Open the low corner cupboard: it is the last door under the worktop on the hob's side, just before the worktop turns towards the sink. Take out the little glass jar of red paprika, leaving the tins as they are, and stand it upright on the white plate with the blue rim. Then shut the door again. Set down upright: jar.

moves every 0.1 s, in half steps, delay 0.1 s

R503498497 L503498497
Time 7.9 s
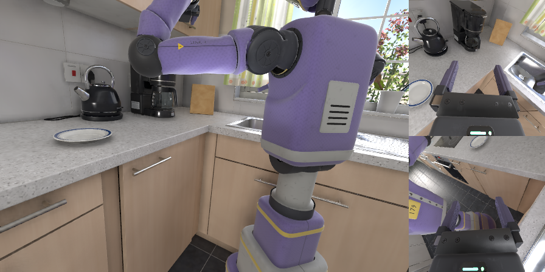C515 R562496452414540467477528593068e635505430 L475450418474524594596496528068e469487353

L511502504498506504500
L523510517497514508500
R502500499 L534516527495522512500
L540520531493528517496
L544522533493530517500
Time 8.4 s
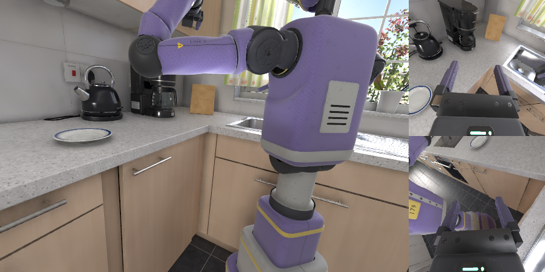C515 R562496452414540467477528593068e635505430 L479452422482525595598502518068e469487353

L546524534493532517500
L547526533493532517500
L546528532493532517496
L546530529495534515500
L549532526496534514500
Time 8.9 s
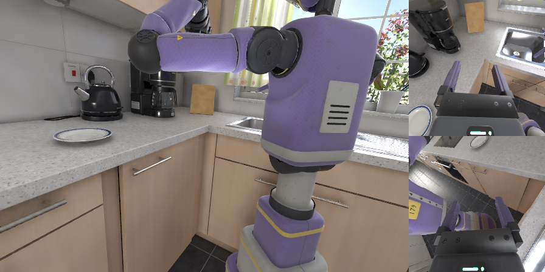C515 R562496452414540467477528593068e635505430 L493460433508531595597519485060e469485353

L551536525498534513500
L551538522498536510495
L552544521501536507500
L553550518504536507496
L548560516507534505500e503438492
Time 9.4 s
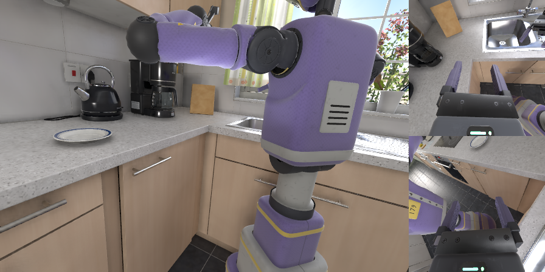C515 R562496452414540467477528593068e635505430 L507472440536534587584528454051e469480352

L544568515508532501500e502444506
L532572509510522499494e500474518
L512568505511510498500e497506515
L500564500513502497500e497524508
L490564495510494499496
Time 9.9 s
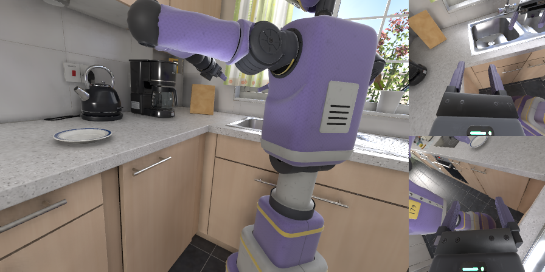C515 R562496452414540467477528593068e635505431 L514490445553527581574534441045e469471354

L475568490507486502500
Re496500501 L467568486507480505500e500500497
L460570479504474510500e501462510
L451574471499470514495e499462511
L445574463494468518500e500474513
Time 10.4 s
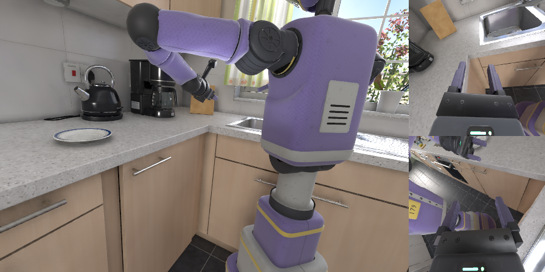C515 R562496452414540467477528593068e634505430 L506510442536523590581540457036e469473354

L446568459493470519500e499488508
L448564455490470519500
L450562451486472520496
L454558447484474522500
L457554444484476522500
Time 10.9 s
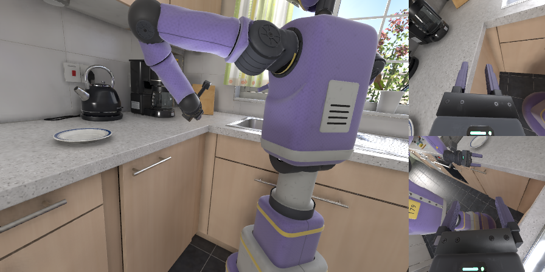C515 R562496452414540467477528593068e634505430 L491529431505535594581553476032e469470356

L460550442481478521500
L463548439480478523497
L465546435478480524500
L468542432477480522500
L472538431476482521500
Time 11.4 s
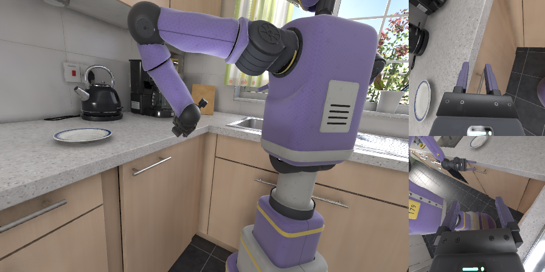C515 R562496452414540467477528593068e634505430 L480543414478549585572567481029e468472355

L475536429474484519497
L477534427474484519500
L478534429474486519500
L472542437474486519500
L466552445474486519500
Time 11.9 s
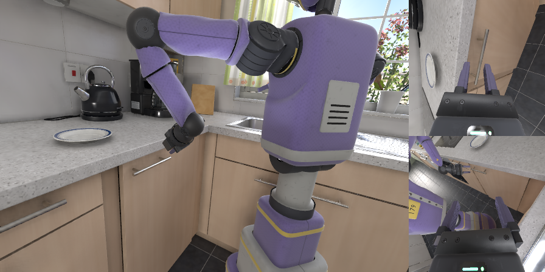C515 R562496452414540467477528593068e634505430 L472553395456560567561575474026e469475353

L466552473483490514500
L472546508494496505500
L483528514
L495508507
hold
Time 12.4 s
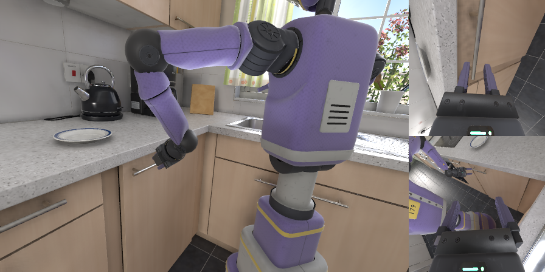C515 R562496452414540467477528593068e634505430 L464565392447562558556577470026e471486345

hold
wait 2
L503498497
hold
L503498497
hold
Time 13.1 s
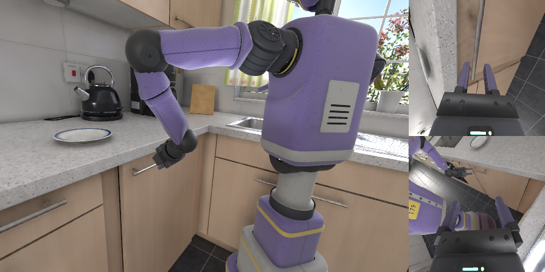C515 R562496452414540467477528593068e634505430 L464565392447562558557577470026e471486345

hold
L485514513
L470528526
L470530526
L474526522
L480520520
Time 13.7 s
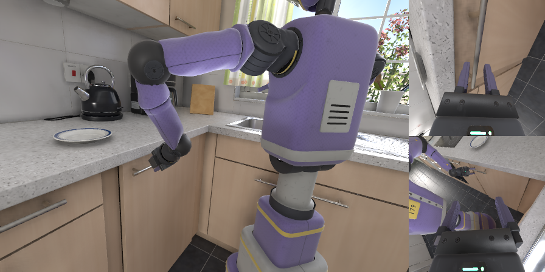C515 R562496452414540467477528593068e634505430 L459570397447562558557577470026e473492343

L486514515
L492508507
L500500500
hold
L503498497500500500474
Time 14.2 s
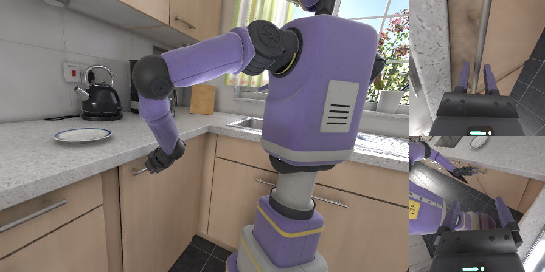C515 R562496452414540467477528593068e634505430 L456574401447562558557577470026e475498343

hold
hold
hold
hold
hold
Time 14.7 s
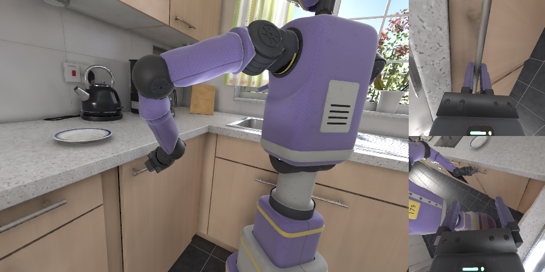C515 R562496452414540467477528593068e634505430 L456574401447562558557577470011e475497343

hold
L509498495500498500500
L518498490500494500500
L529498485500490500500
L541498483500488500500
L554500480499486496500
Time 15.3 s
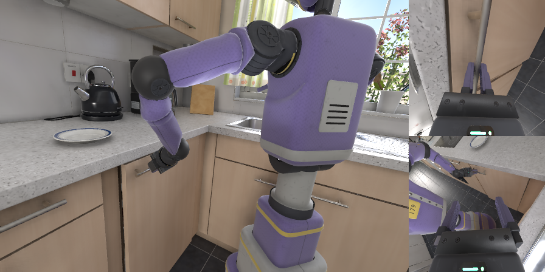C515 R562496452414540467477528593068e635505430 L459574399445562555558577472011e475498342

L565500478498482491500
L577500479497478487500
L582500479497476487500
L586502484498476486500
L589502487498474486500e551560485
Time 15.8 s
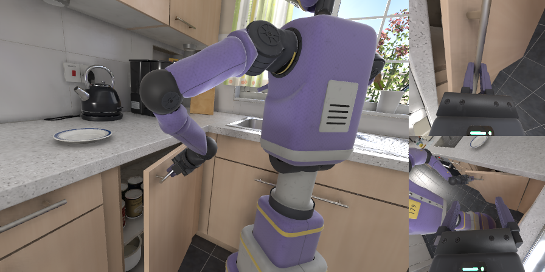C515 R562496452414540467477528593068e635505430 L478574393440568542568571482011e481505339

L590502491498474486500e560564487
L588502495500476484500
L588502501501476486500
L586502502501476486500
L569502504501480489500
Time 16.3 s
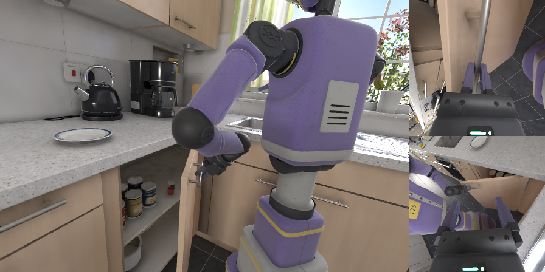C515 R562496452414540467477528593068e634505430 L502574391441576527579562499011e497522336

L545502503501486492500
L521502500500494494500e512512514
L506502498
hold
hold
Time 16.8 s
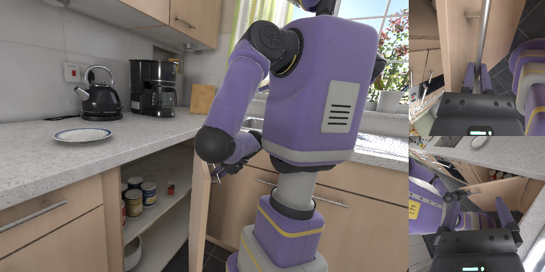C515 R563496452414540467477528593068e634505430 L513574393443579521582557508011e506528339

L506504498500498487500
L511504498499494474500
L514504498498494470500
L511504498498496473513
L507502496498498483500
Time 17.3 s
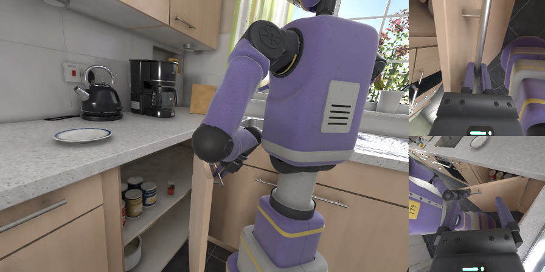C515 R563496452414540467477528593068e634505430 L516574393455587519589544510011e505527338

hold
hold
L502498499500500497500
L507484496498498489500
L515468493494498481500
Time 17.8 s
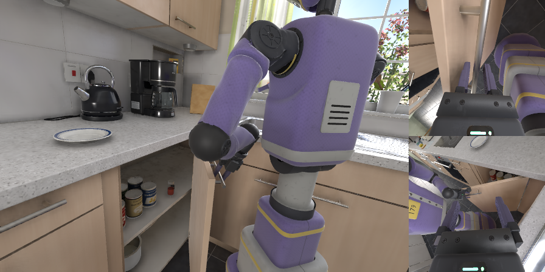C515 R562496452414540467477528593068e634505431 L517574393462591518592537511024e504526338

L513460500489496475500
L508456509485494471500
L502456517481496472500
L493458522479498473500e476512561
L480460525481494472500e450492567
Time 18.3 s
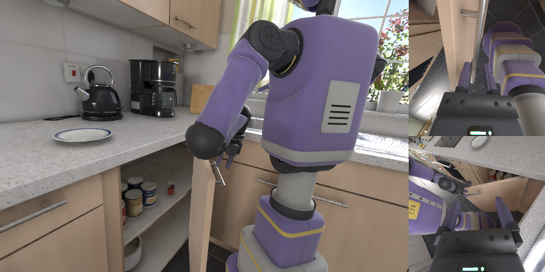C515 R562496452414540467477528593068e634505431 L519564394484599505598516511024e502527343

R498498494 L461462526483488475503e436472555
R483494480499496508500 L433476521495478485500e429448519
R464490465497492518500 L412492515506470495506e426428485
R451486453497490524500 L406502510511468498500e437422473
R444484448495490528500 L410508509514466501508e462442472
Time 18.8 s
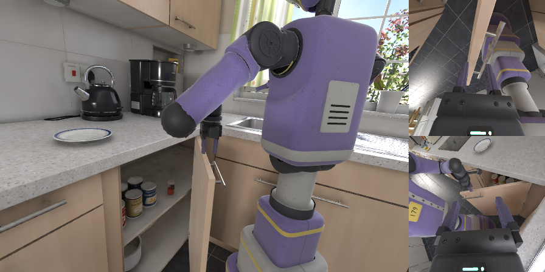C515 R558495449413533464473527592068e633508430 L505556401501600496596500526030e484517351

R443486446495488531500 L433520502513466502500e491474471
R444486448495488531500 L459534493513468502508e511498470
R447484448496488530500 L478544484513466502500e521512466
R447484448496488530500 L489550481513466502508e529520467
R447484448494490529500 L493552480513466502500e533522468
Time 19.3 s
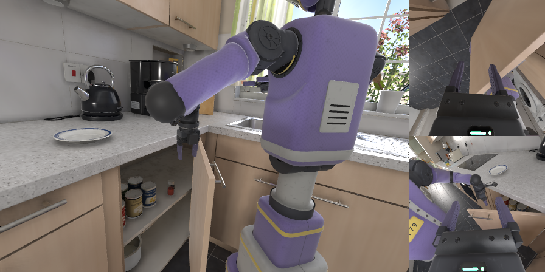C515 R542491434412507453456521587068e621518427 L488563402500600509583495556046e482510342

R446484446494490529500 L493550480513466502508e537524473
R447486448496488530500 L493550480513468502500e539524474
R450486451496488530500 L493550482511468501505e540524479
R458488457495490525500 L494542484510472502500
R467490468497494518500 L497530487507480502500
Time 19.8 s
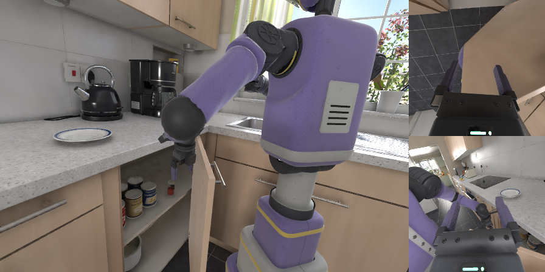C515 R526487420419481444442510581068e605526421 L485578397495598520561487578067e492516334

R484496482498496510500 L502514493504490502500
L503504497
L503498500500500500500
L502498499
hold
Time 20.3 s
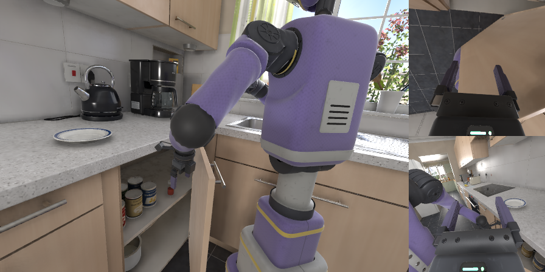C515 R521486416423473442438506578068e599527418 L484583395492597522553485583067e496518332

hold
R503498497
hold
R506496498
hold
hold
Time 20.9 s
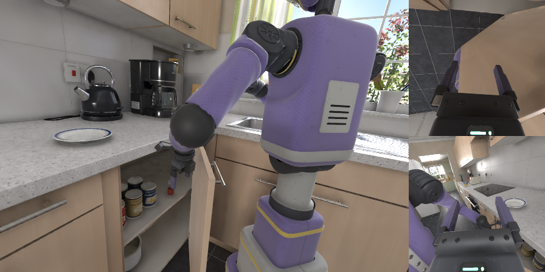C515 R521486416423473442438506578068e599527419 L484583395492597522553485583067e495518332

R503500497
hold
Le487492503
L503498500e458472510
Le438454520
Le437448528
Le444450533
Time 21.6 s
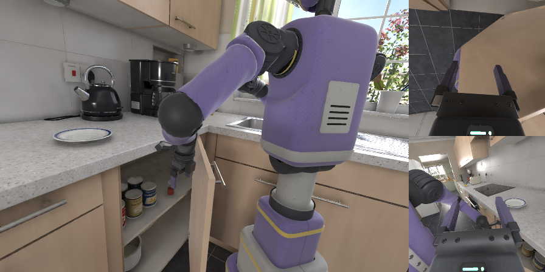C515 R521486416423473442438506578068e599527419 L484583396492597522554485583067e488512334

Le452456536
Le460462537
Le468466536
Le475472532
Le482478529
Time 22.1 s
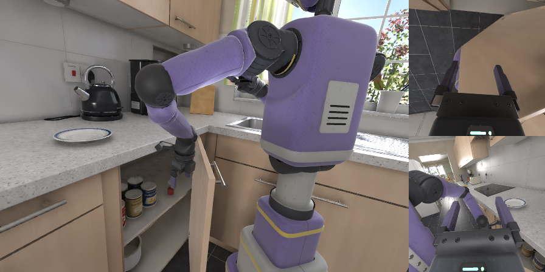C515 R521486416423473442438506578068e599527418 L484583396492597523553485583067e476500344

Le487484525
Le489486520
Le490486519
L503498497e493490519
Le493490517
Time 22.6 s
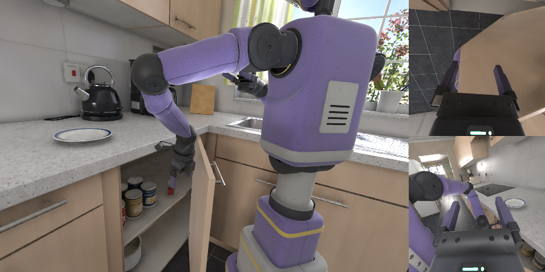C515 R521486416423473442438506578068e599527418 L484582396492597523553485583067e472495350

Le493490519
hold
Le496494517
L505500496500500500500e494490521
L503498497e496494514
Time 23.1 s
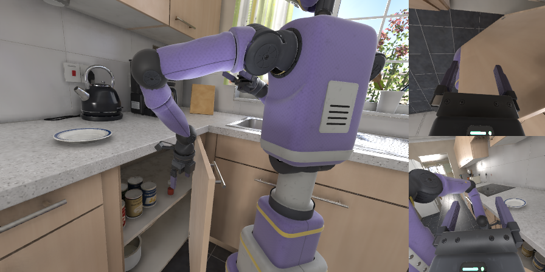C515 R521486416423473442438506578068e599527418 L484582396492597523553485583067e470493355

Le499500508
hold
hold
hold
hold
Le498496510
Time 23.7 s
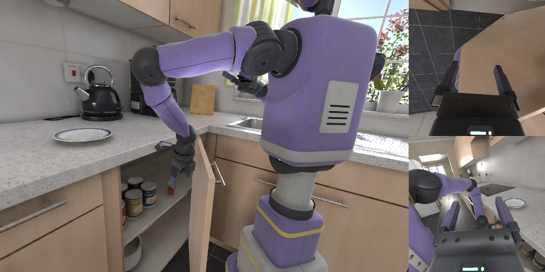C515 R521486416423473442438506578068e599527418 L484582395492597523553485583067e470492356

Le497494518
Le496490520
hold
Le497492521
Le498492531
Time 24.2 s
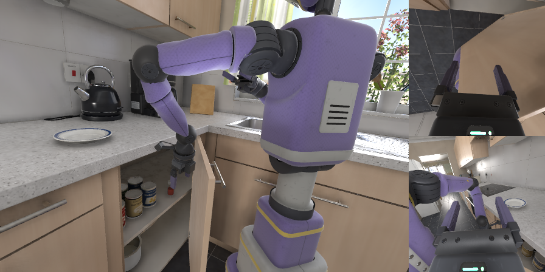C515 R521486416423473442438506578068e599527418 L484582395492597523553485583067e469490359

Le498490528
hold
hold
hold
R503500497 L502500499
R503506497e500506506 L502506499e500508503
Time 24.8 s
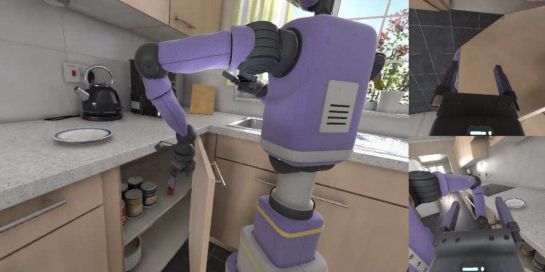C515 R521486416423473442438506578068e599527418 L484582395492597523553485583067e469488364

R504516499e502514509 L503516497e500520500
R503524500e502522509 L503524497e499530496
R502530499e499530508 L503532500e500538494
R503538497e501538507 L502540499e500544497
R504546499e503542503 L503546497e500548500
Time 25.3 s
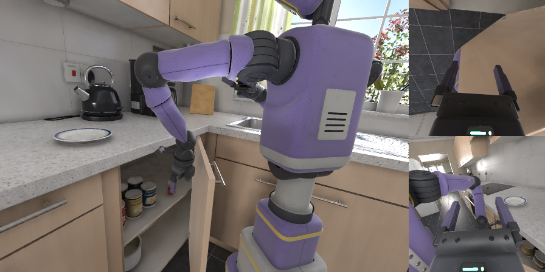C515 R521492416423473442438506579068e600532420 L484588395492597523553485583067e469494363

R504548499e501542502 L504546499e501548502
R503544497e501540504 L502544499e501546502
R502540499e500538506 L502540499500500500500e500542500
R502536499e498538507 L502536499e499540498
R503536497e498540507 L503536497e499540498
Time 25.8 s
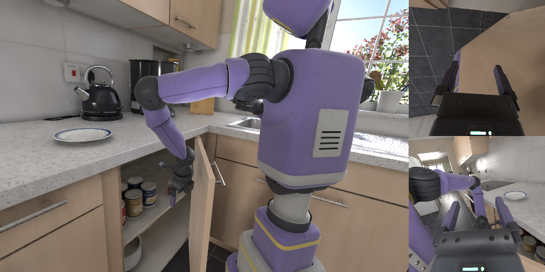C515 R521505416423473442438506578068e601544420 L484601395492597522553485583067e469507363

R504538499e500542506 L502538499e499542498
R504540499e500542506 L502540499e500544500
R502538499e500540506 L503538497e500542500
R502536499e498538507 L504536499e500540500
R503538497e500540506 L502538499e498542501
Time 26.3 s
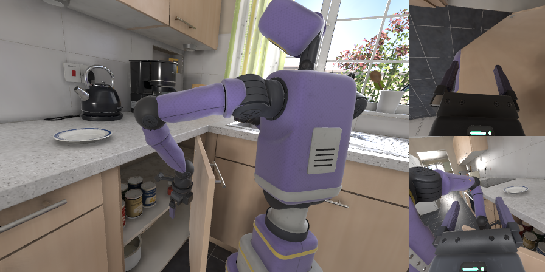C515 R521516416423473442438506578068e602556422 L484612395492597522553485583067e469519362

R503538497e500542506 L502538499e498542501
R503540500e500542506 L503540497e498544501
R504538499e500540506 L502538499e498542501
R503538497e500540506 L502538499e498542501
R502536499e498540507 L502536499e498540501
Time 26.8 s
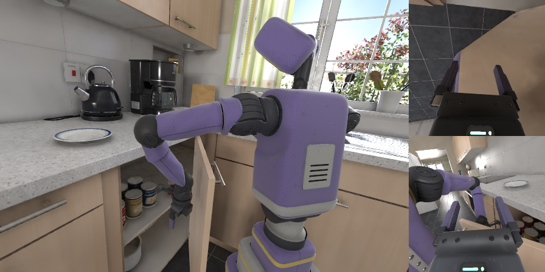C515 R521527416423473442438506579068e602567423 L484623395492597522553485583067e468530362

R502536499e498540507 L502536499e498540501
R503538497e500540506 L502538499e498540501
R503536497e500540506 L502536499e498540501
R503536497e500540506 L503536500e498540501
R503538497e500540506 L503538497e500542503
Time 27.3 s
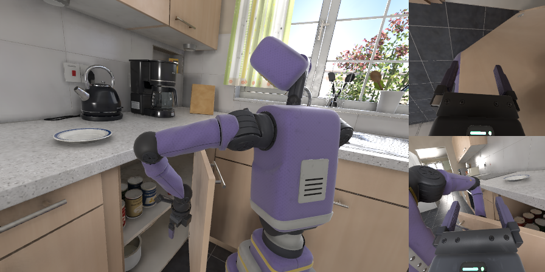C515 R521538416423473442438506579068e602579425 L484634395492597522553485583067e468541362

R503538500e500540506 L502538499e500540503
R503536500e499538508 L502536499e498538501
R503534497e499538508 L502534499e498538501
R503530497e498538510 L503530500e497536500
R503524497e496534514 L503524500e497530497
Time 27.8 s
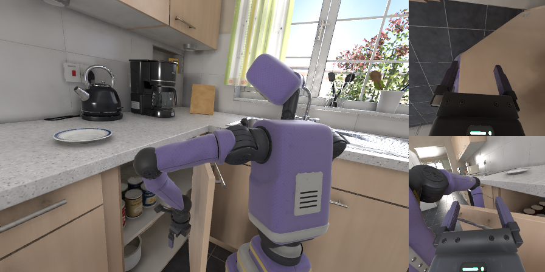C515 R521549416423473442438506579068e603590426 L484645395492597522553485583067e468552362

R503514497e498522513 L502514499e499520498
L502506499e500510500
hold
hold
L502500499
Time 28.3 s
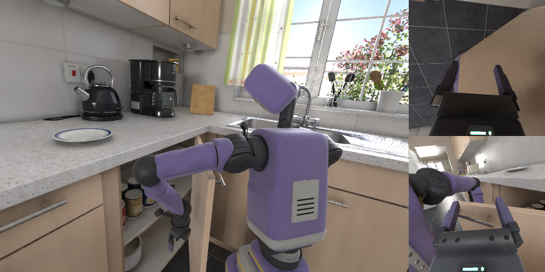C515 R521552416423473442438506578068e603595428 L484649395492597522553485583067e467556361

hold
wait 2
R503500497
Le498500513
hold
Le498498513
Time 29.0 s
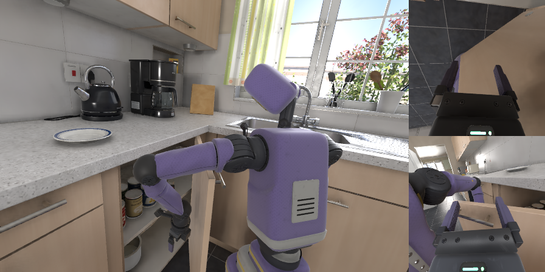C515 R522552416423473442438506578068e603595428 L484649395492597522553485583067e467556362

hold
Le497498515
hold
hold
hold
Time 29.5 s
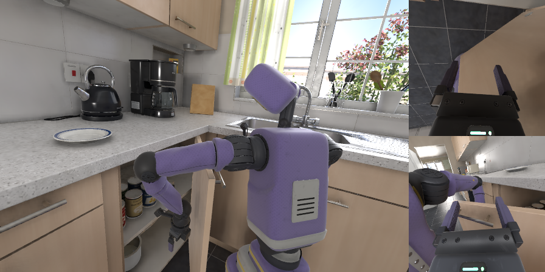C515 R522552416423473442438506578068e603595428 L484649395492597523553485583067e466555364

L495496525507506505500
L487490556512516511500
L483486573514522517500
L481484582516524518500
L484482588516524521500
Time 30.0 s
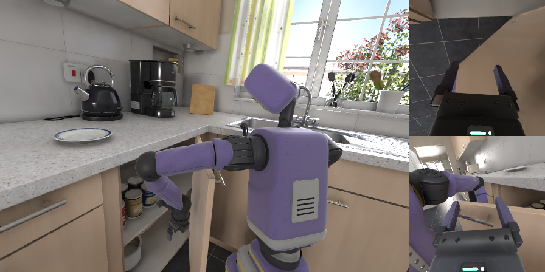C515 R522552416423473442438506578068e603595428 L481647408487594532565483574067e466556368

L484482588514524522500
L485480587514524522500
L487480586514524522500
L488480584511520522500
L487480580509516519500
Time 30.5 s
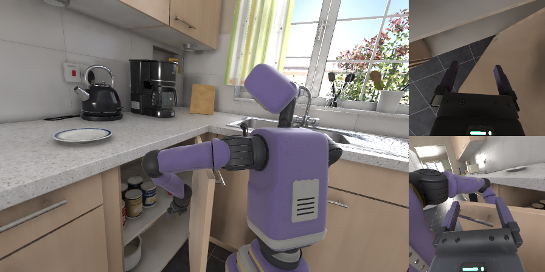C515 R522552416423473442438506578068e603595428 L477642433478585548583490555067e467559378

L486480573509512513500
L485482566508506509500
L487482561507504508500
L486480560507502508500
L486480560507502508500
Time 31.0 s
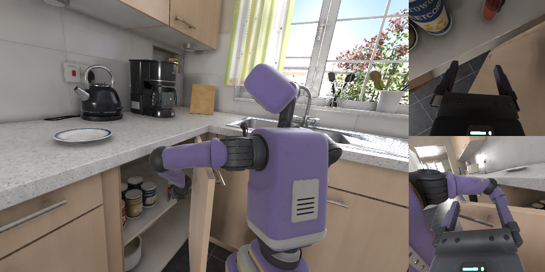C515 R522552416423473442438506578068e603595428 L473637453473579555588496548067e469560389

L486480560507502508500
L486480560508502509500
L486480560507504508500
L488482550505504506500
L493486538507502505500
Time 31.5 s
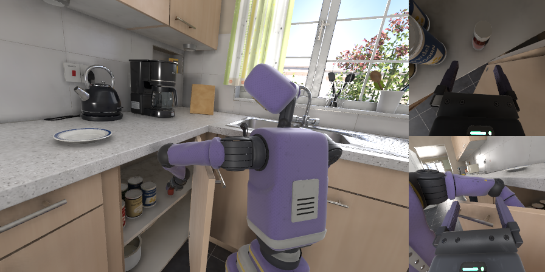C515 R522552416423473442438506578068e603595428 L468633470470574561589499545067e474560399

L499490520
hold
L500498497
L500498497
L502498499
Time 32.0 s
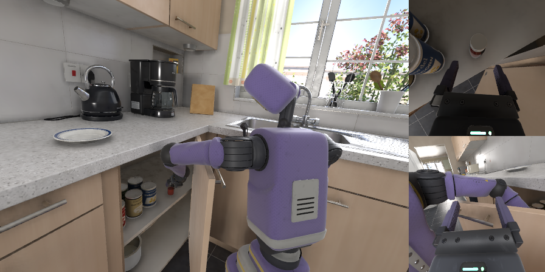C515 R522552416423473442438506578068e603595428 L468631474469572563589499545067e475560402

L497500505
L493500514500502500500
L493500519501504502500
L490500522501504502500
L488500523501504502500
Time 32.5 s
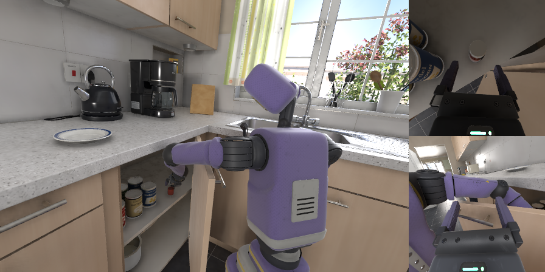C515 R522552416423473442438506578068e603595428 L466632478470571563590500543067e477561405

L488500523501504502500
L492500518501504502500
L493498514
hold
L502496499
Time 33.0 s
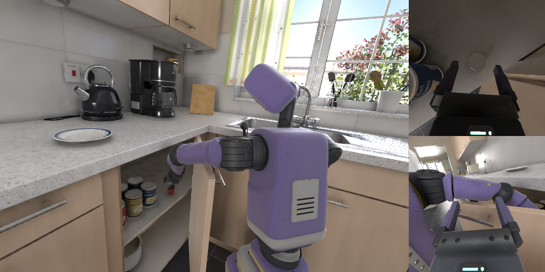C515 R522552416423473442438506578068e603595428 L462633484471571565591500540067e482563410

hold
L505498496
hold
Le508494512
Le511488519
Le514488519
Le516490521
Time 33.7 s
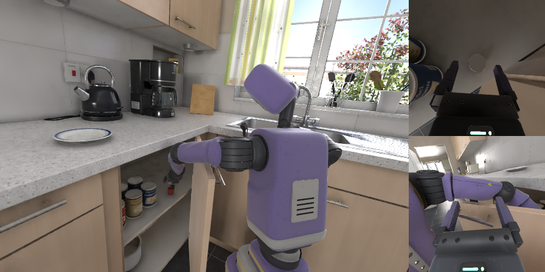C515 R522552416423473442438506578068e603595428 L462633484471571565591500540067e483561412

Le516490518
Le516494518
hold
hold
hold
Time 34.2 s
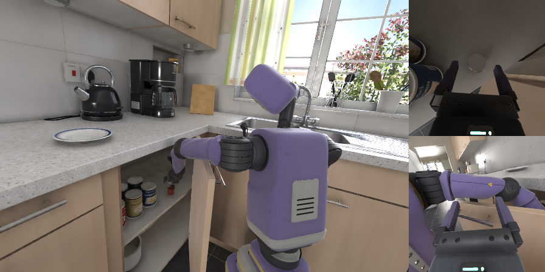C515 R522552416423473442438506578068e603595428 L462633484471570565591500540067e485558415

L502500499500500500490
L501502502500500500481
hold
hold
L502496496
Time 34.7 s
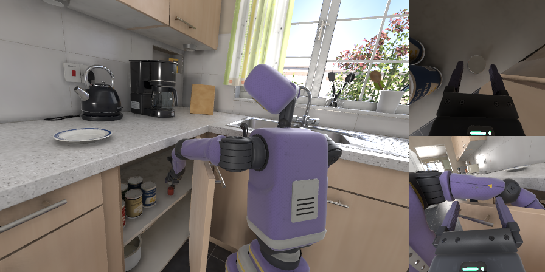C515 R522552416423473442438506578068e603595428 L462633485471571565591500540048e486559416

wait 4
L502498493
hold
L503496495
hold
hold
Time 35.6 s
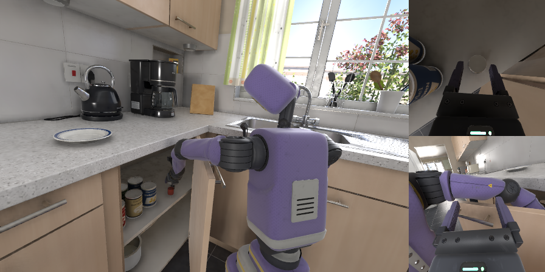C515 R522552416423473442438506578068e603595428 L462633485472571565591500540048e486559415

hold
L503498497500500500496
L502500499
L502502499500500500497
L500500497
hold
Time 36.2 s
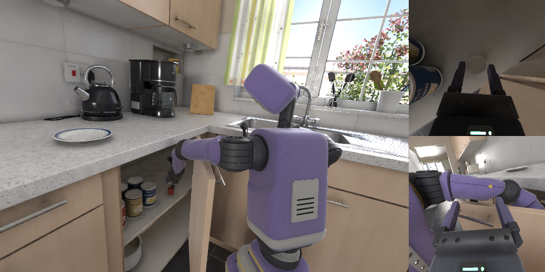C515 R522552416423473442438506578068e603595428 L462634485472571565592500540042e486560416

L502498496
L502498496500500500497
hold
L505496496501500502497
hold
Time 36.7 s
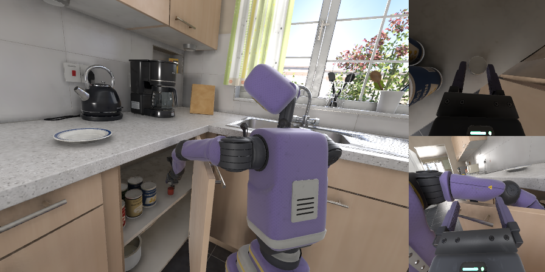C515 R522552416423473442438506578068e603595428 L462634485472571565592500540039e487560416

L502496496500500500497
hold
L502496496500500500497
hold
hold
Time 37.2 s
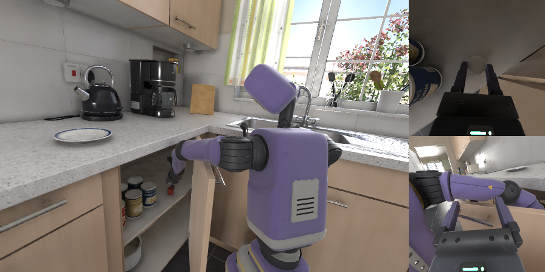C515 R522552416423473442438506578068e603595428 L462634485472571565592500540035e486560416

L503494495
L503492495e497504497
L502492490501498502500e495504494
L503494485e493502492
L503496479501496502500e488502486
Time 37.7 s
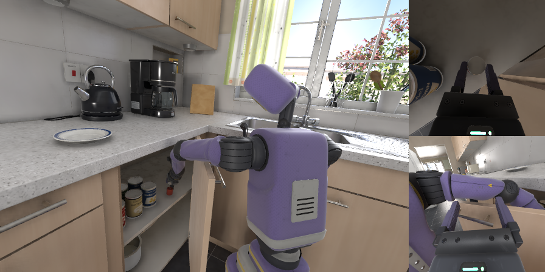C515 R522552416423473442438506578068e603595428 L462633484471570565591500541034e485560415

L505498472501492502500e483502480
L505498469503492500500e480506477
L505496469504492502500e482508473
L504496468503490503500e483510475
L504496468501490502500
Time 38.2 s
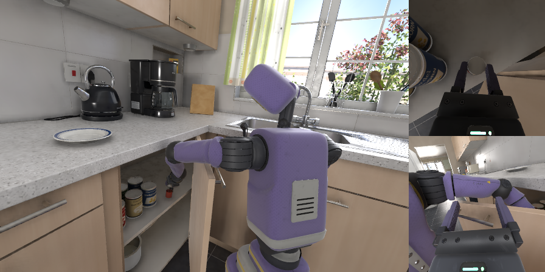C515 R522552416423473442438506578068e603595428 L462633477465568564588500548034e479560408

R502498499 L504498470500492500500
L503500473500492500500
L503500482500494500500
L504500489
L503500495
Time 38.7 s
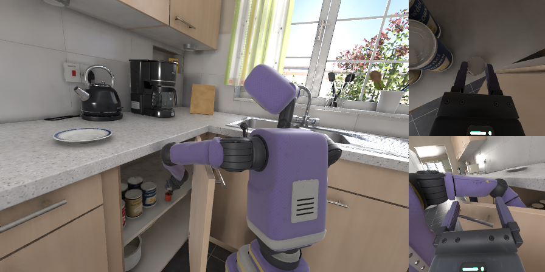C515 R521552416423473442438506578068e603595428 L462633471461568562584500554034e475560403

L502500496
hold
hold
L503500500
hold
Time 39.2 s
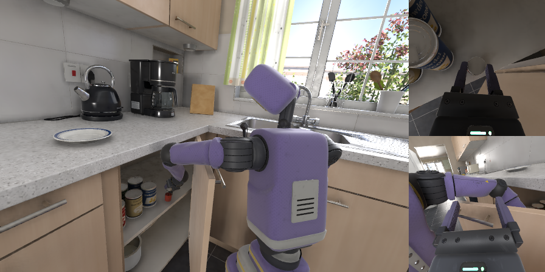C515 R521552416423473442438506578068e603595428 L462633470461568562584500554034e475560403

hold
L503502497
L503502497500500500524
hold
L503502500
hold
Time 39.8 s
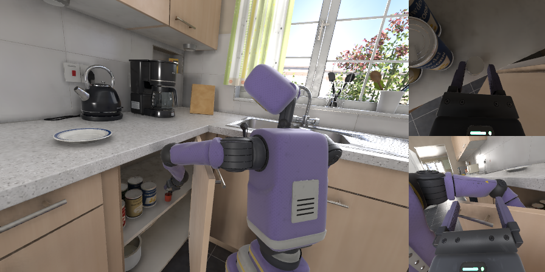C515 R521552416423473442438506578068e603595428 L462634470460568562584500554048e475560403

hold
hold
L503498497499500498500
L502506499495504497500
L500514500489508494500e509508508
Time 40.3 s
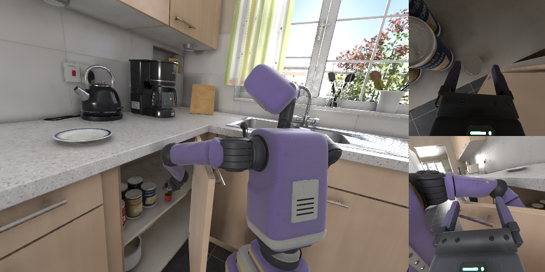C515 R521552416423473442438506578068e603595428 L463634471461568562584500554058e476561403

L497520500484510490500e512510514
L499526498481512490500e518506524
L502522499481512490500e522502531
L500512500488508492500
L500502500495504497500
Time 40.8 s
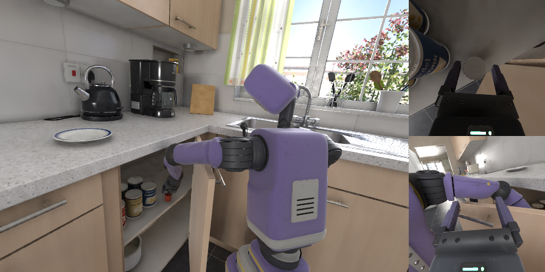C515 R521552416423473442438506578068e603595428 L462641471474581553590500544058e479561407

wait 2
L503498495
hold
L503498495500500500493
L502498493
L498498491
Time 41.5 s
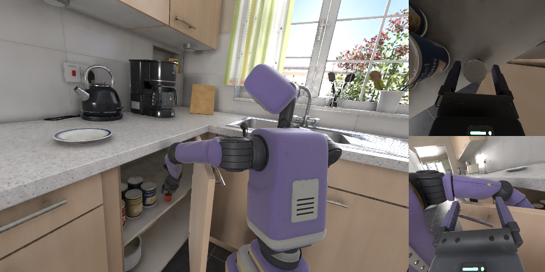C515 R521552416423473442438506578068e603595428 L461641472475582552590500543058e480561409

hold
hold
hold
L505498496500500500494
hold
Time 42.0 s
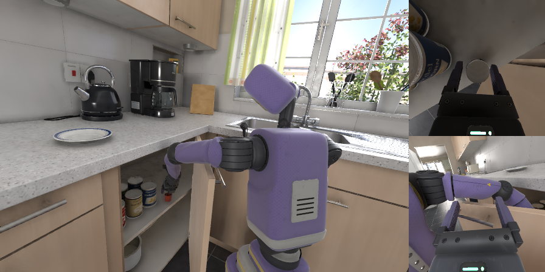C515 R521552416423473442438506578068e603595428 L460642471475582552590500543051e480561409

L503496495500500500494
hold
L505496496501500502494
hold
L505496493500500500494
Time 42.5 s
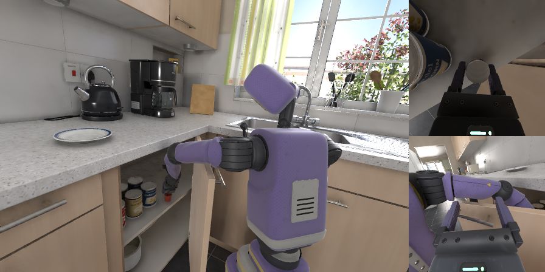C515 R521552416423473442438506578068e603595428 L460642471475582552590500543041e480561409

L505492493503500500500
L506488495504500502500e491508484
L505486493504500502500
L503488495503500503500
hold
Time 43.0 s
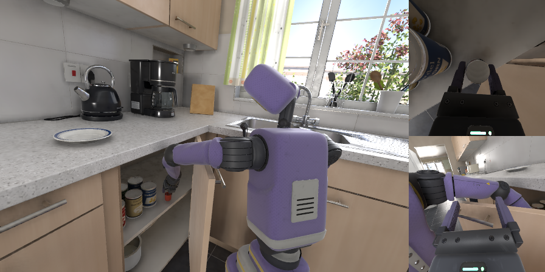C515 R521552416423473442438506578068e603595428 L460640471475580554590499543041e478562405

hold
hold
L505496496
L506496495
L513494481500504500500
L518492466501506502500
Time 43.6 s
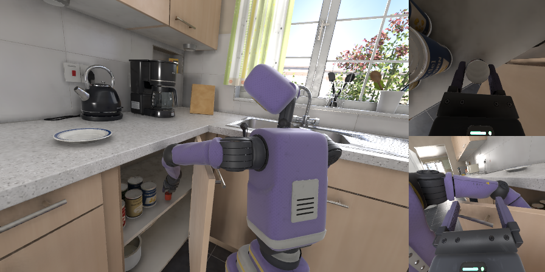C515 R521552416423473442438506578068e603595428 L461639471474580554590500543041e477561405

L525490455501508502500
L528490450500510500500
L525490444498512501500
L523490435498512501500
L518492423499512498500
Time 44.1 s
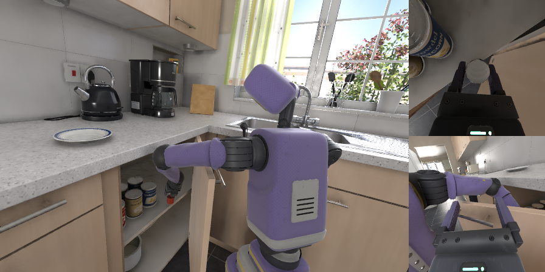C515 R521552416423473442438506578068e603595428 L466637459477579556593501536041e470559392

L515492413499514498500
L515492408497514500500
L515492408494514500500
L517496406493516498500
L520500404492516499500
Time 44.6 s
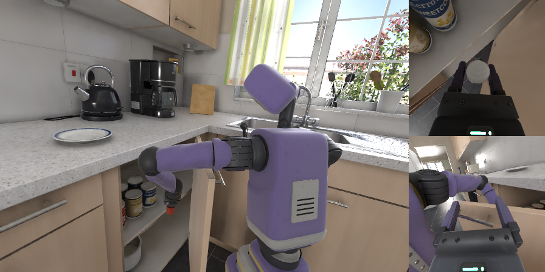C515 R521552416423473442438506578068e603595428 L470635436485581557597502524041e466555372

L521504402490516501500
L523506401487518500500
L524508400486520499500
L523510404486520499500
L520508416487516500500
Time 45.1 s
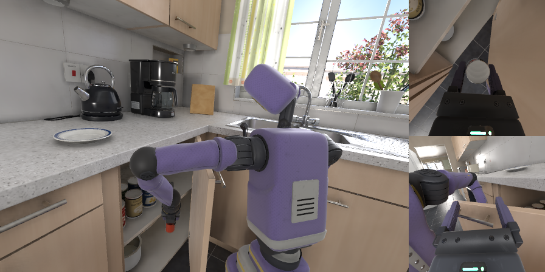C515 R521552416423473442438506578068e603595428 L475635412493585552600503509041e468548355

L517506435490512501500
L510504462493506501500
L504502486
hold
hold
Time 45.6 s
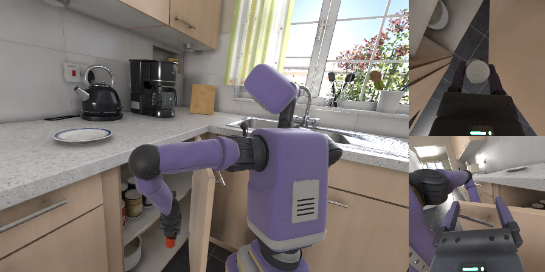C515 R521552416423473442438506578068e603595428 L478637396498589545600504498041e469545349

hold
hold
L500500500
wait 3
R503496497
R503490497e498490501 L502492499e497494508
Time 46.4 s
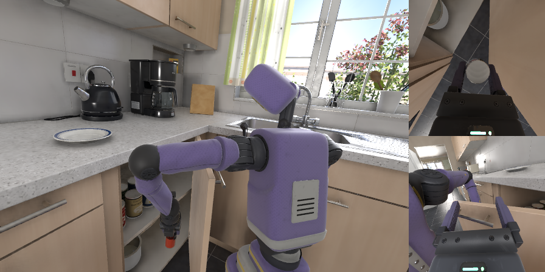C515 R521552416423473442438506578068e603595428 L478637396498589545600504498041e469545350

R503482497e500480500 L503482500e497484508
R503476497e500472500 L503474500e498476507
R503468497e499464498 L502466499e497470505
R502460499e499458498 L502460499e498462504
R502454499e497454500 L502454499e500458500
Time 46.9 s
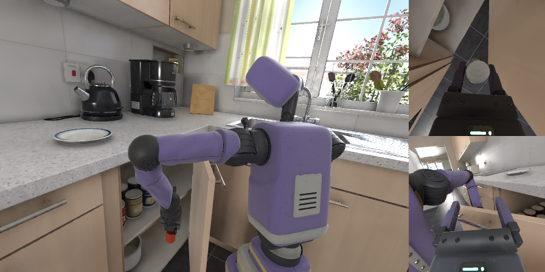C515 R522545416423473442438506578068e603589428 L478630396498589545600504498041e469539351

R502448499501500502500e495452504 L502448499e502454496
R504452499e497454500 L502452499e500458497
R504456499e499456498 L502456499e500460500
R502462499e499458496 L502462499503502500500e500464500
R502460499e497456497 L503460497e500464500
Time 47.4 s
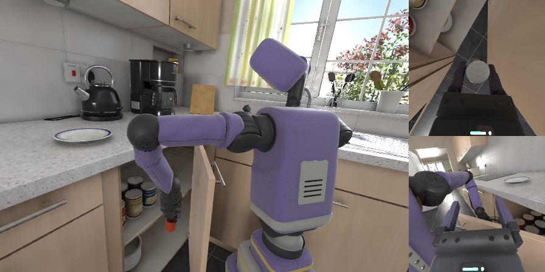C515 R522533416423473441438505578068e603576428 L478617396498589545600504498041e469527350

R503460497e499456496 L503460497500500500500e500462500
R503458497e499456496 L503458497e500462500
R503456497e497456497 L502456499e500460497
R503460500e497456497 L500458497e500462497
R503458500e497456497 L502458499e500462500
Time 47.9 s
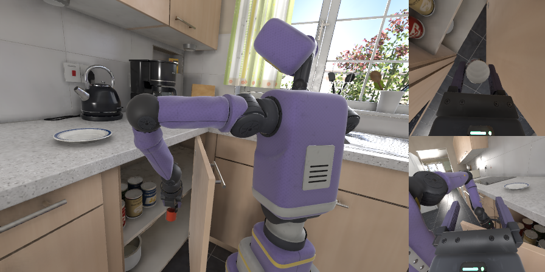C515 R522521416424473441438505578068e603564427 L478606396498589545600504497041e469516349

R503458497e497456497 L503460497e500464500
R503458497e499456498 L503458497e500462497
R502460499e499456498 L503458497e500462497
R502458499e496456498 L503456497e502460499
R503458497e497458497 L502458499e500462500
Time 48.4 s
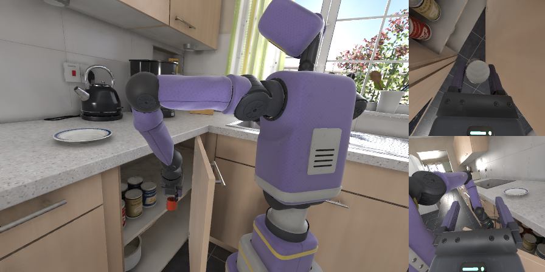C515 R521510416423473441438505578068e604552426 L478595396498589545600504497041e470505348

R504460499e499458496 L502462496e500464500
R503460500e497456497 L503460497e502464499
R503458497e497456497 L503456497e502462499
R503454497e497456500 L503454497e502458499
R504458499e497458500 L503460497e500464500
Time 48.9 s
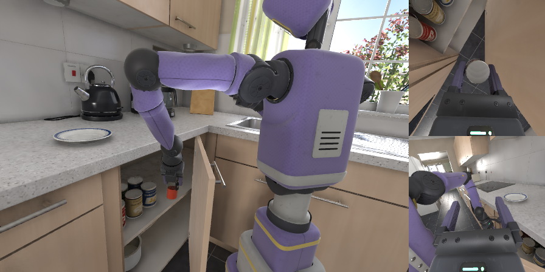C515 R521499416423473441438505578068e604540425 L478583396498589545600504497041e470494348

R503464500e497460497 L503462497e500466500
R502462499e497458497 L502460499e502464499
R503456497e497456500 L502456496e502460499
R503458497e499458498 L502458496e500462500
R504460499e499458498 L503460497e500464500
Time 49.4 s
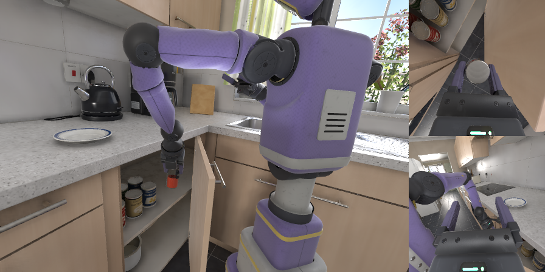C515 R521487416423473441438505578068e604528425 L478572396498589545600504497041e470483347

R503460497e499458498 L503460497e500464500
R502464499e497460497 L503462497e500466500
R503470500e499462493 L503470497e500472500
R504478499e500470494 L503478497e501480502
R503486497e499484498 L503486497
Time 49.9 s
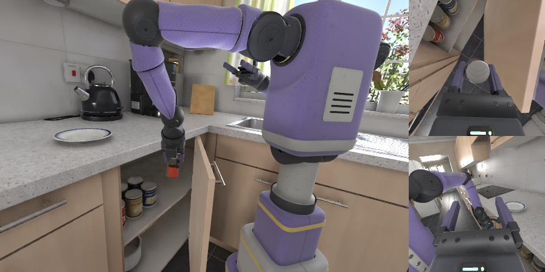C515 R521478416423473442438505578068e604517424 L478563396498589545600504497041e470473347

R503494497499500498500
hold
hold
L504492499500498500500
L506470513503490497500
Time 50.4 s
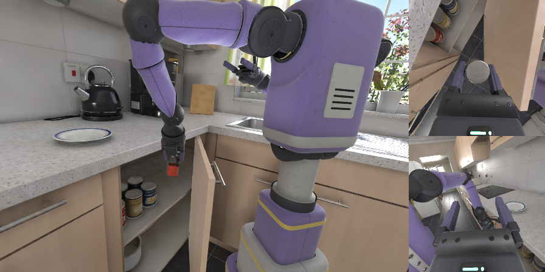C515 R521477416423473442438506578068e604515423 L478562396498589545600503497041e470472347

L509444532507482496500
L512426545509476495500
L510416552510472494500
L500416552512468495500
L487420549510466496500
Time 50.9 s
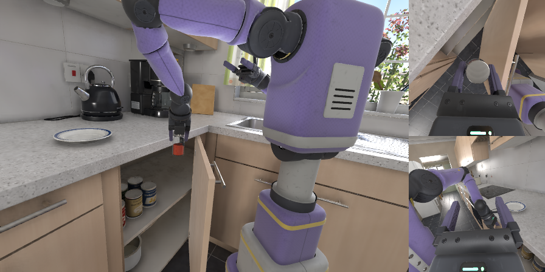C515 R521477416423473442438506578068e604515423 L480545407492586550598498519041e470465346

L468428536507466499500
L449438526505466503500
L432450516504466505500
L421458510500464506500
L412462505498464507500
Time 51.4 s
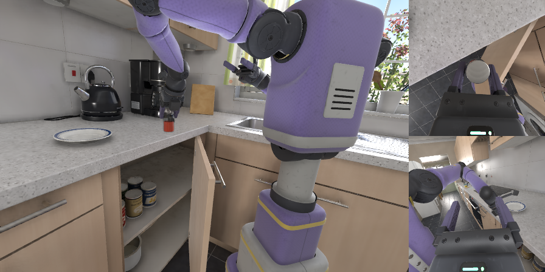C515 R521477416423473442438506578068e604515423 L466528416475584549587497550041e471459345

L408468500498466507500
L407472496498466507500
L407478490498464507500
L405486482498464507500
L403494473500464506500
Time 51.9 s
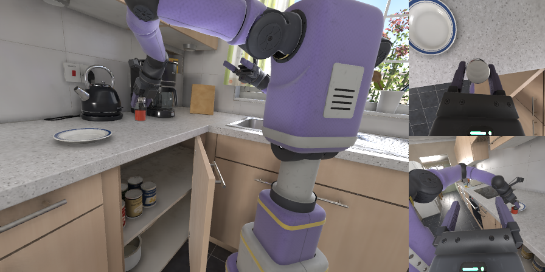C515 R521477416423473442438506578068e604515423 L439521416456583535565502576041e470461347

L403506468503466503500
L405514461501466502500
L407518456501468502500
L410524457501470502500
L429532467501476502500
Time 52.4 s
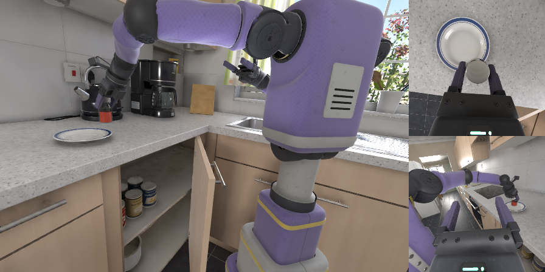C515 R521477416423473442438506578068e604515423 L412524407447582521538501592041e469470351

L449538478501484502500
R504498499 L470534489500492503500
L489530496
L500516497
hold
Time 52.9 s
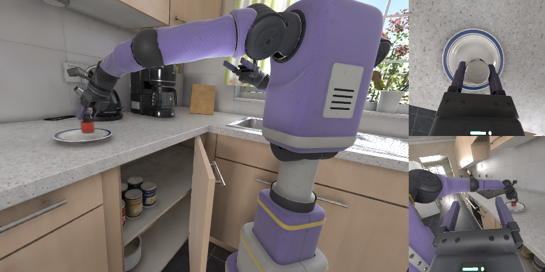C515 R521477416423473442438506578068e605515423 L401533404445582516528500596041e470482360

L505498496
hold
hold
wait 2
L507496496
L509494498
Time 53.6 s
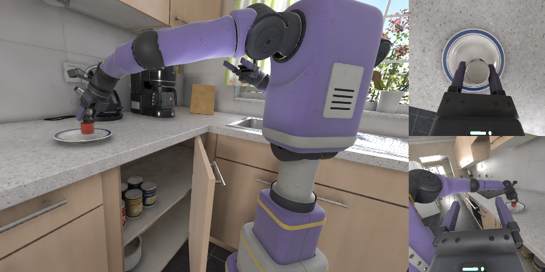C515 R521477416423473442438506578068e605515423 L400534404445582516528501596041e470483361

L507494496
hold
hold
hold
L500498497
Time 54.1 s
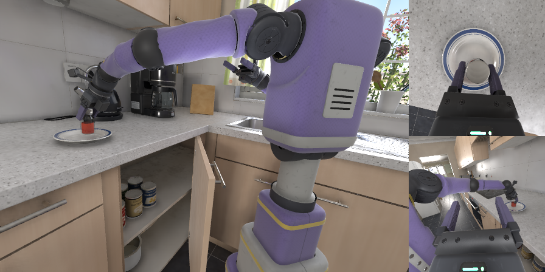C515 R521477416423473442438506578068e605515423 L401533404445582516528501596041e470482360

L497500497
L497502497
L497502497
L497502497
L500504497
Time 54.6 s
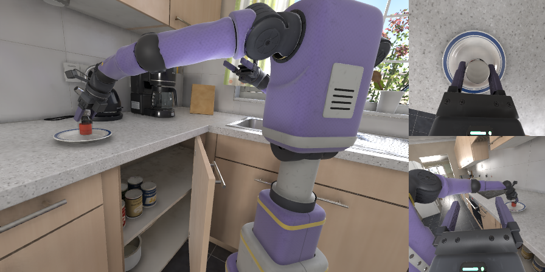C515 R521477416423473442438506578068e605515423 L399535404445582516528501596041e470484363

L505504496
L506504498
L506502498
L506500498
L507500496
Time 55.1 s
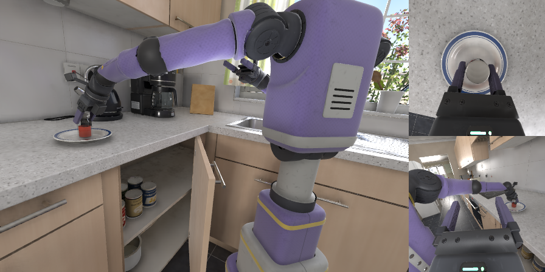C515 R521477416423473442438506578068e605515423 L398537404445582516528501596041e470485365

L507502496
hold
L506500498
L506502498
L506504498
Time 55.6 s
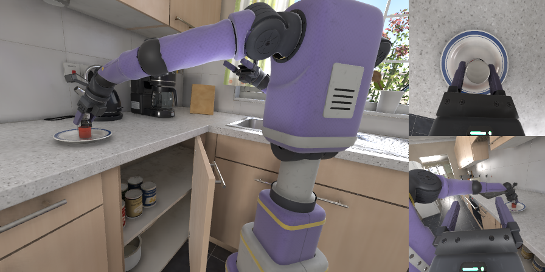C515 R522477416423473442438506578068e605515423 L398537404445582516528501596041e471486365

L506496498
hold
hold
hold
hold
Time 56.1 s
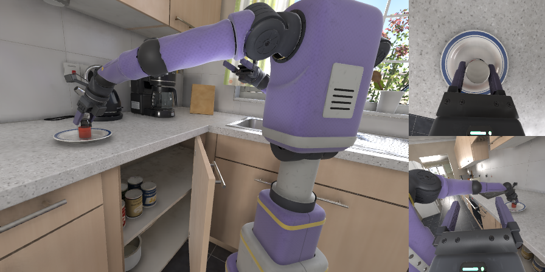C515 R521477416423473442438506578068e604515423 L398537404445582516528501596041e471486365

hold
L507498496500500500523
hold
hold
hold
L506496498
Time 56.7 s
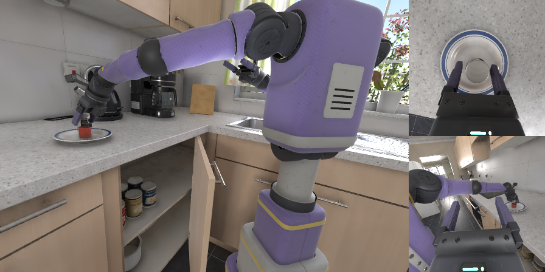C515 R521477416423473442438506578068e604515423 L398538404445582516528501596059e471486365

hold
L510488496
L522468492
L538450489500502500500
L559446489497508500500
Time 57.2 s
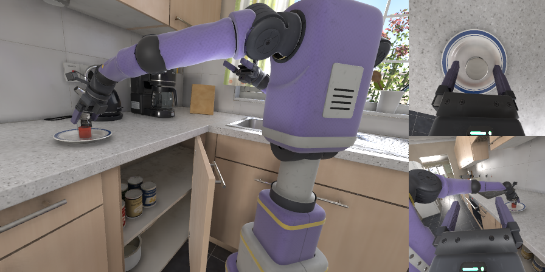C515 R521477416423473442438506578068e604515423 L400535403445582516528501596064e470483361

L577458491489514499495
L591484495483522499500
L597506498482528497491
L597514498480528496500
L597516498479528497496
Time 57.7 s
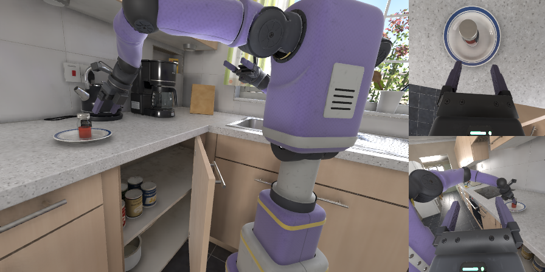C515 R521477416423473442438506578068e604515423 L420527402447584515543511589055e470465349

L597516498479530497500
L594514498479530497497
L595514500479530497500
L598516500479530497496
L601520500479528497500
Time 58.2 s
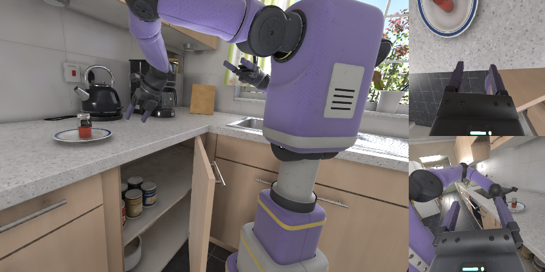C515 R521477416423473442438506578068e604515423 L446532402452587512566527570048e470461348

L601522500479528497496
L602526499480528496500
L602528499482528497496
L603530500482526497500
L602534502483522499496e520604538
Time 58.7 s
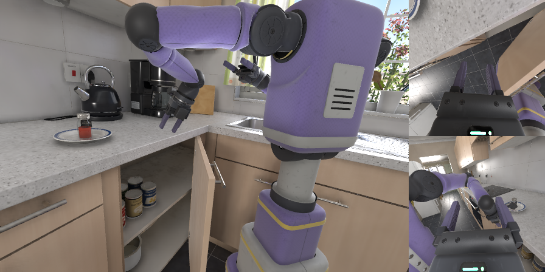C515 R521477416423473442438506578068e604515424 L473539402456590507582536544036e469477352

L599538501486520499500e531600542
L596538501487520498496
L597540498487518498500
L595544500489516499500
L592552500490512498500
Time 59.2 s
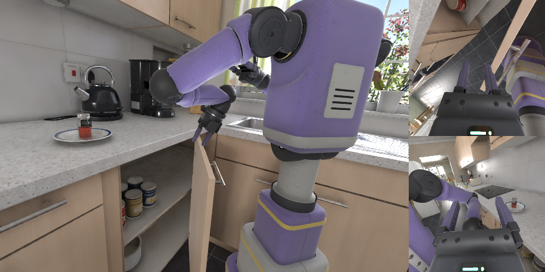C515 R521477416423473442438506578068e604515424 L500549402458591503589540522028e479504362

L582552500493510498496
L567546501496506498500
L547534499497504500500
L523516499
L506502498
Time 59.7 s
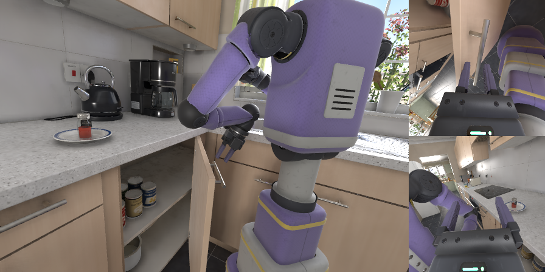C515 R521477416423473442438506578068e604515424 L520562402458591500590541511024e494518370

hold
hold
hold
hold
L500500500
L497500500
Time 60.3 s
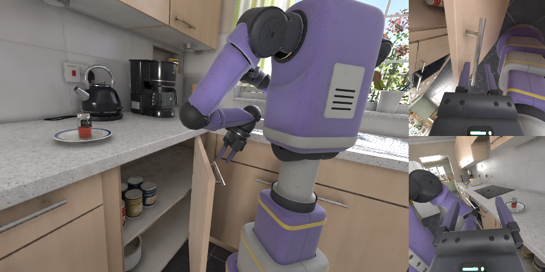C515 R521477416423473442438506578068e604515424 L520563402459591500591541511024e494518370

L499500498
hold
hold
L496518498
L489536499
L487538498
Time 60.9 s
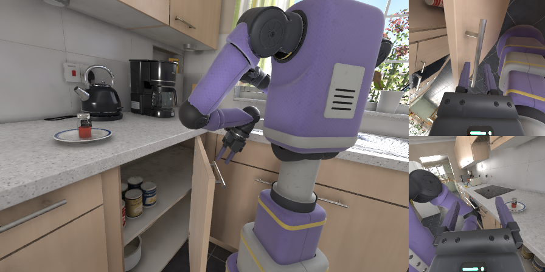C515 R521477416423473442438506578068e604515424 L519565402459591500591541511024e494518369

L487534498
L489530499
L492526499
L496514498
hold
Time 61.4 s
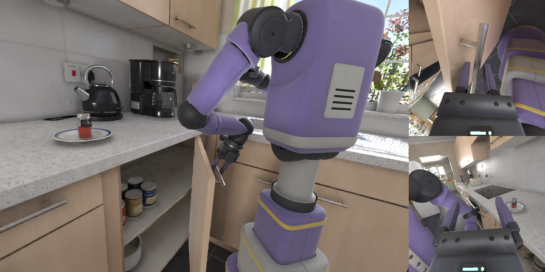C515 R521477416423473442438506578068e604515424 L515574402459591500590541511024e493517368

hold
L503500497500500500476
hold
hold
L503498500
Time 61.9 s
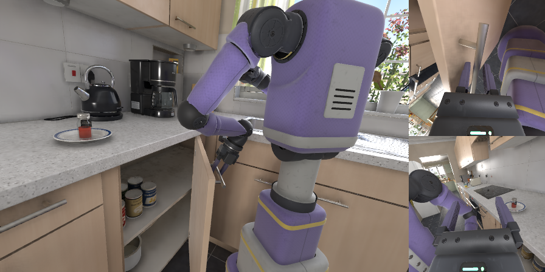C515 R521477416423473442438506578068e604515424 L515575402459591500591541511016e493517367

hold
hold
L499498498
L486498496500506503500
L468498493498510507500
L442498492498516513500
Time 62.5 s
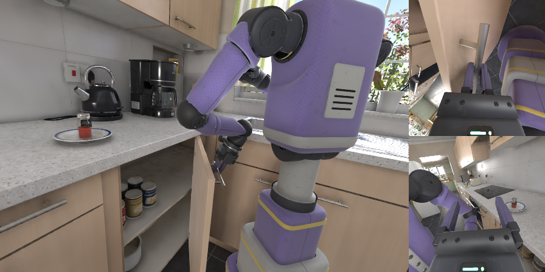C515 R522477416423473442438506578068e604515424 L514575402459591501591541510011e492517367

L424498492499522517500
L414496495497524518500
L412496499497524518500
L415496505501524520500
L416496510501524520500
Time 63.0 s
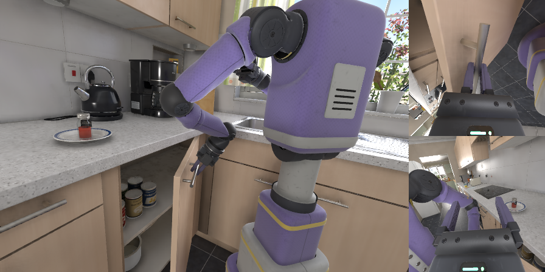C515 R521477416423473442438506578068e604515424 L493575400448585509584553490011e483508363

L417496514501524520500
L421496518503524519500
L429496522505522515500
L439496521505520512500
L455496518504516507500
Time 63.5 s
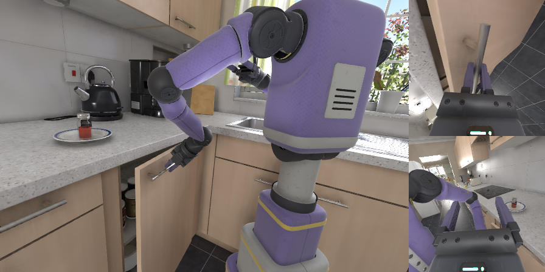C515 R521477416423473442438506578068e604515424 L470575405438575525569566472011e477500360

L469496513503510503500
L482496510501508502500
L490496506501506502516
L498496504
hold
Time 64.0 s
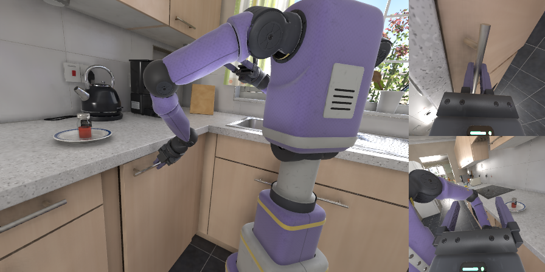C515 R521477416423473442438506578068e604515424 L460575408439572533564569466011e475497360

hold
hold
hold
hold
hold
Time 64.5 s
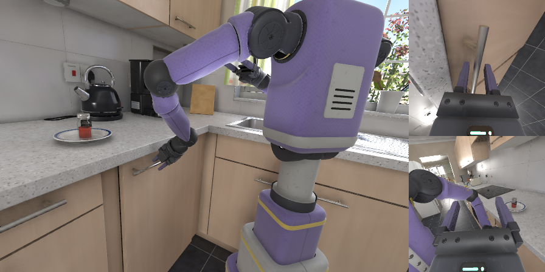C515 R521477416423473442438506578068e604515424 L460574409439572533563569466027e475497360

hold
L515484493
L528468484
L537460479
L544454478500500500526
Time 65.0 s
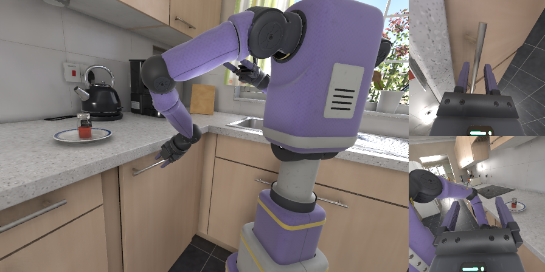C515 R521477416423473442438506578068e604515424 L464570407439572533564569466027e474495358

L557444472
L566438464500500500540
L561446466
L547458475
L527476485
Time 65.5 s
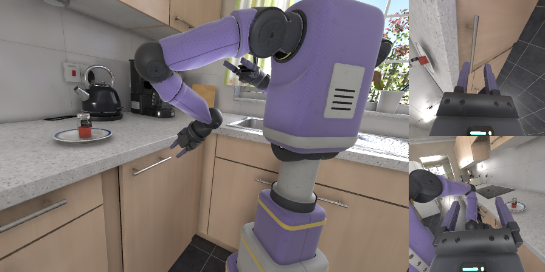C515 R521477416423473442438506578068e604515424 L479555399440572533564569466028e472489354

L510492494
hold
hold
hold
hold
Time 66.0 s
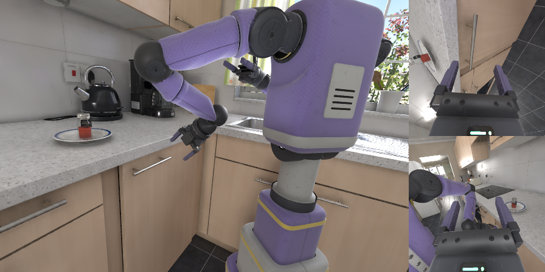C515 R521477416423473442438506578068e604515424 L481554397439572533564569466067e472489353

hold
hold
hold
hold
hold
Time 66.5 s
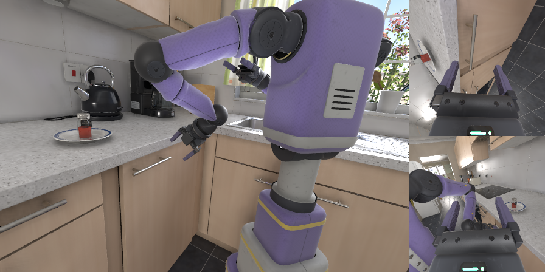C515 R521477416423473442438506578068e604515424 L481554397439572533564569466067e472489353

done
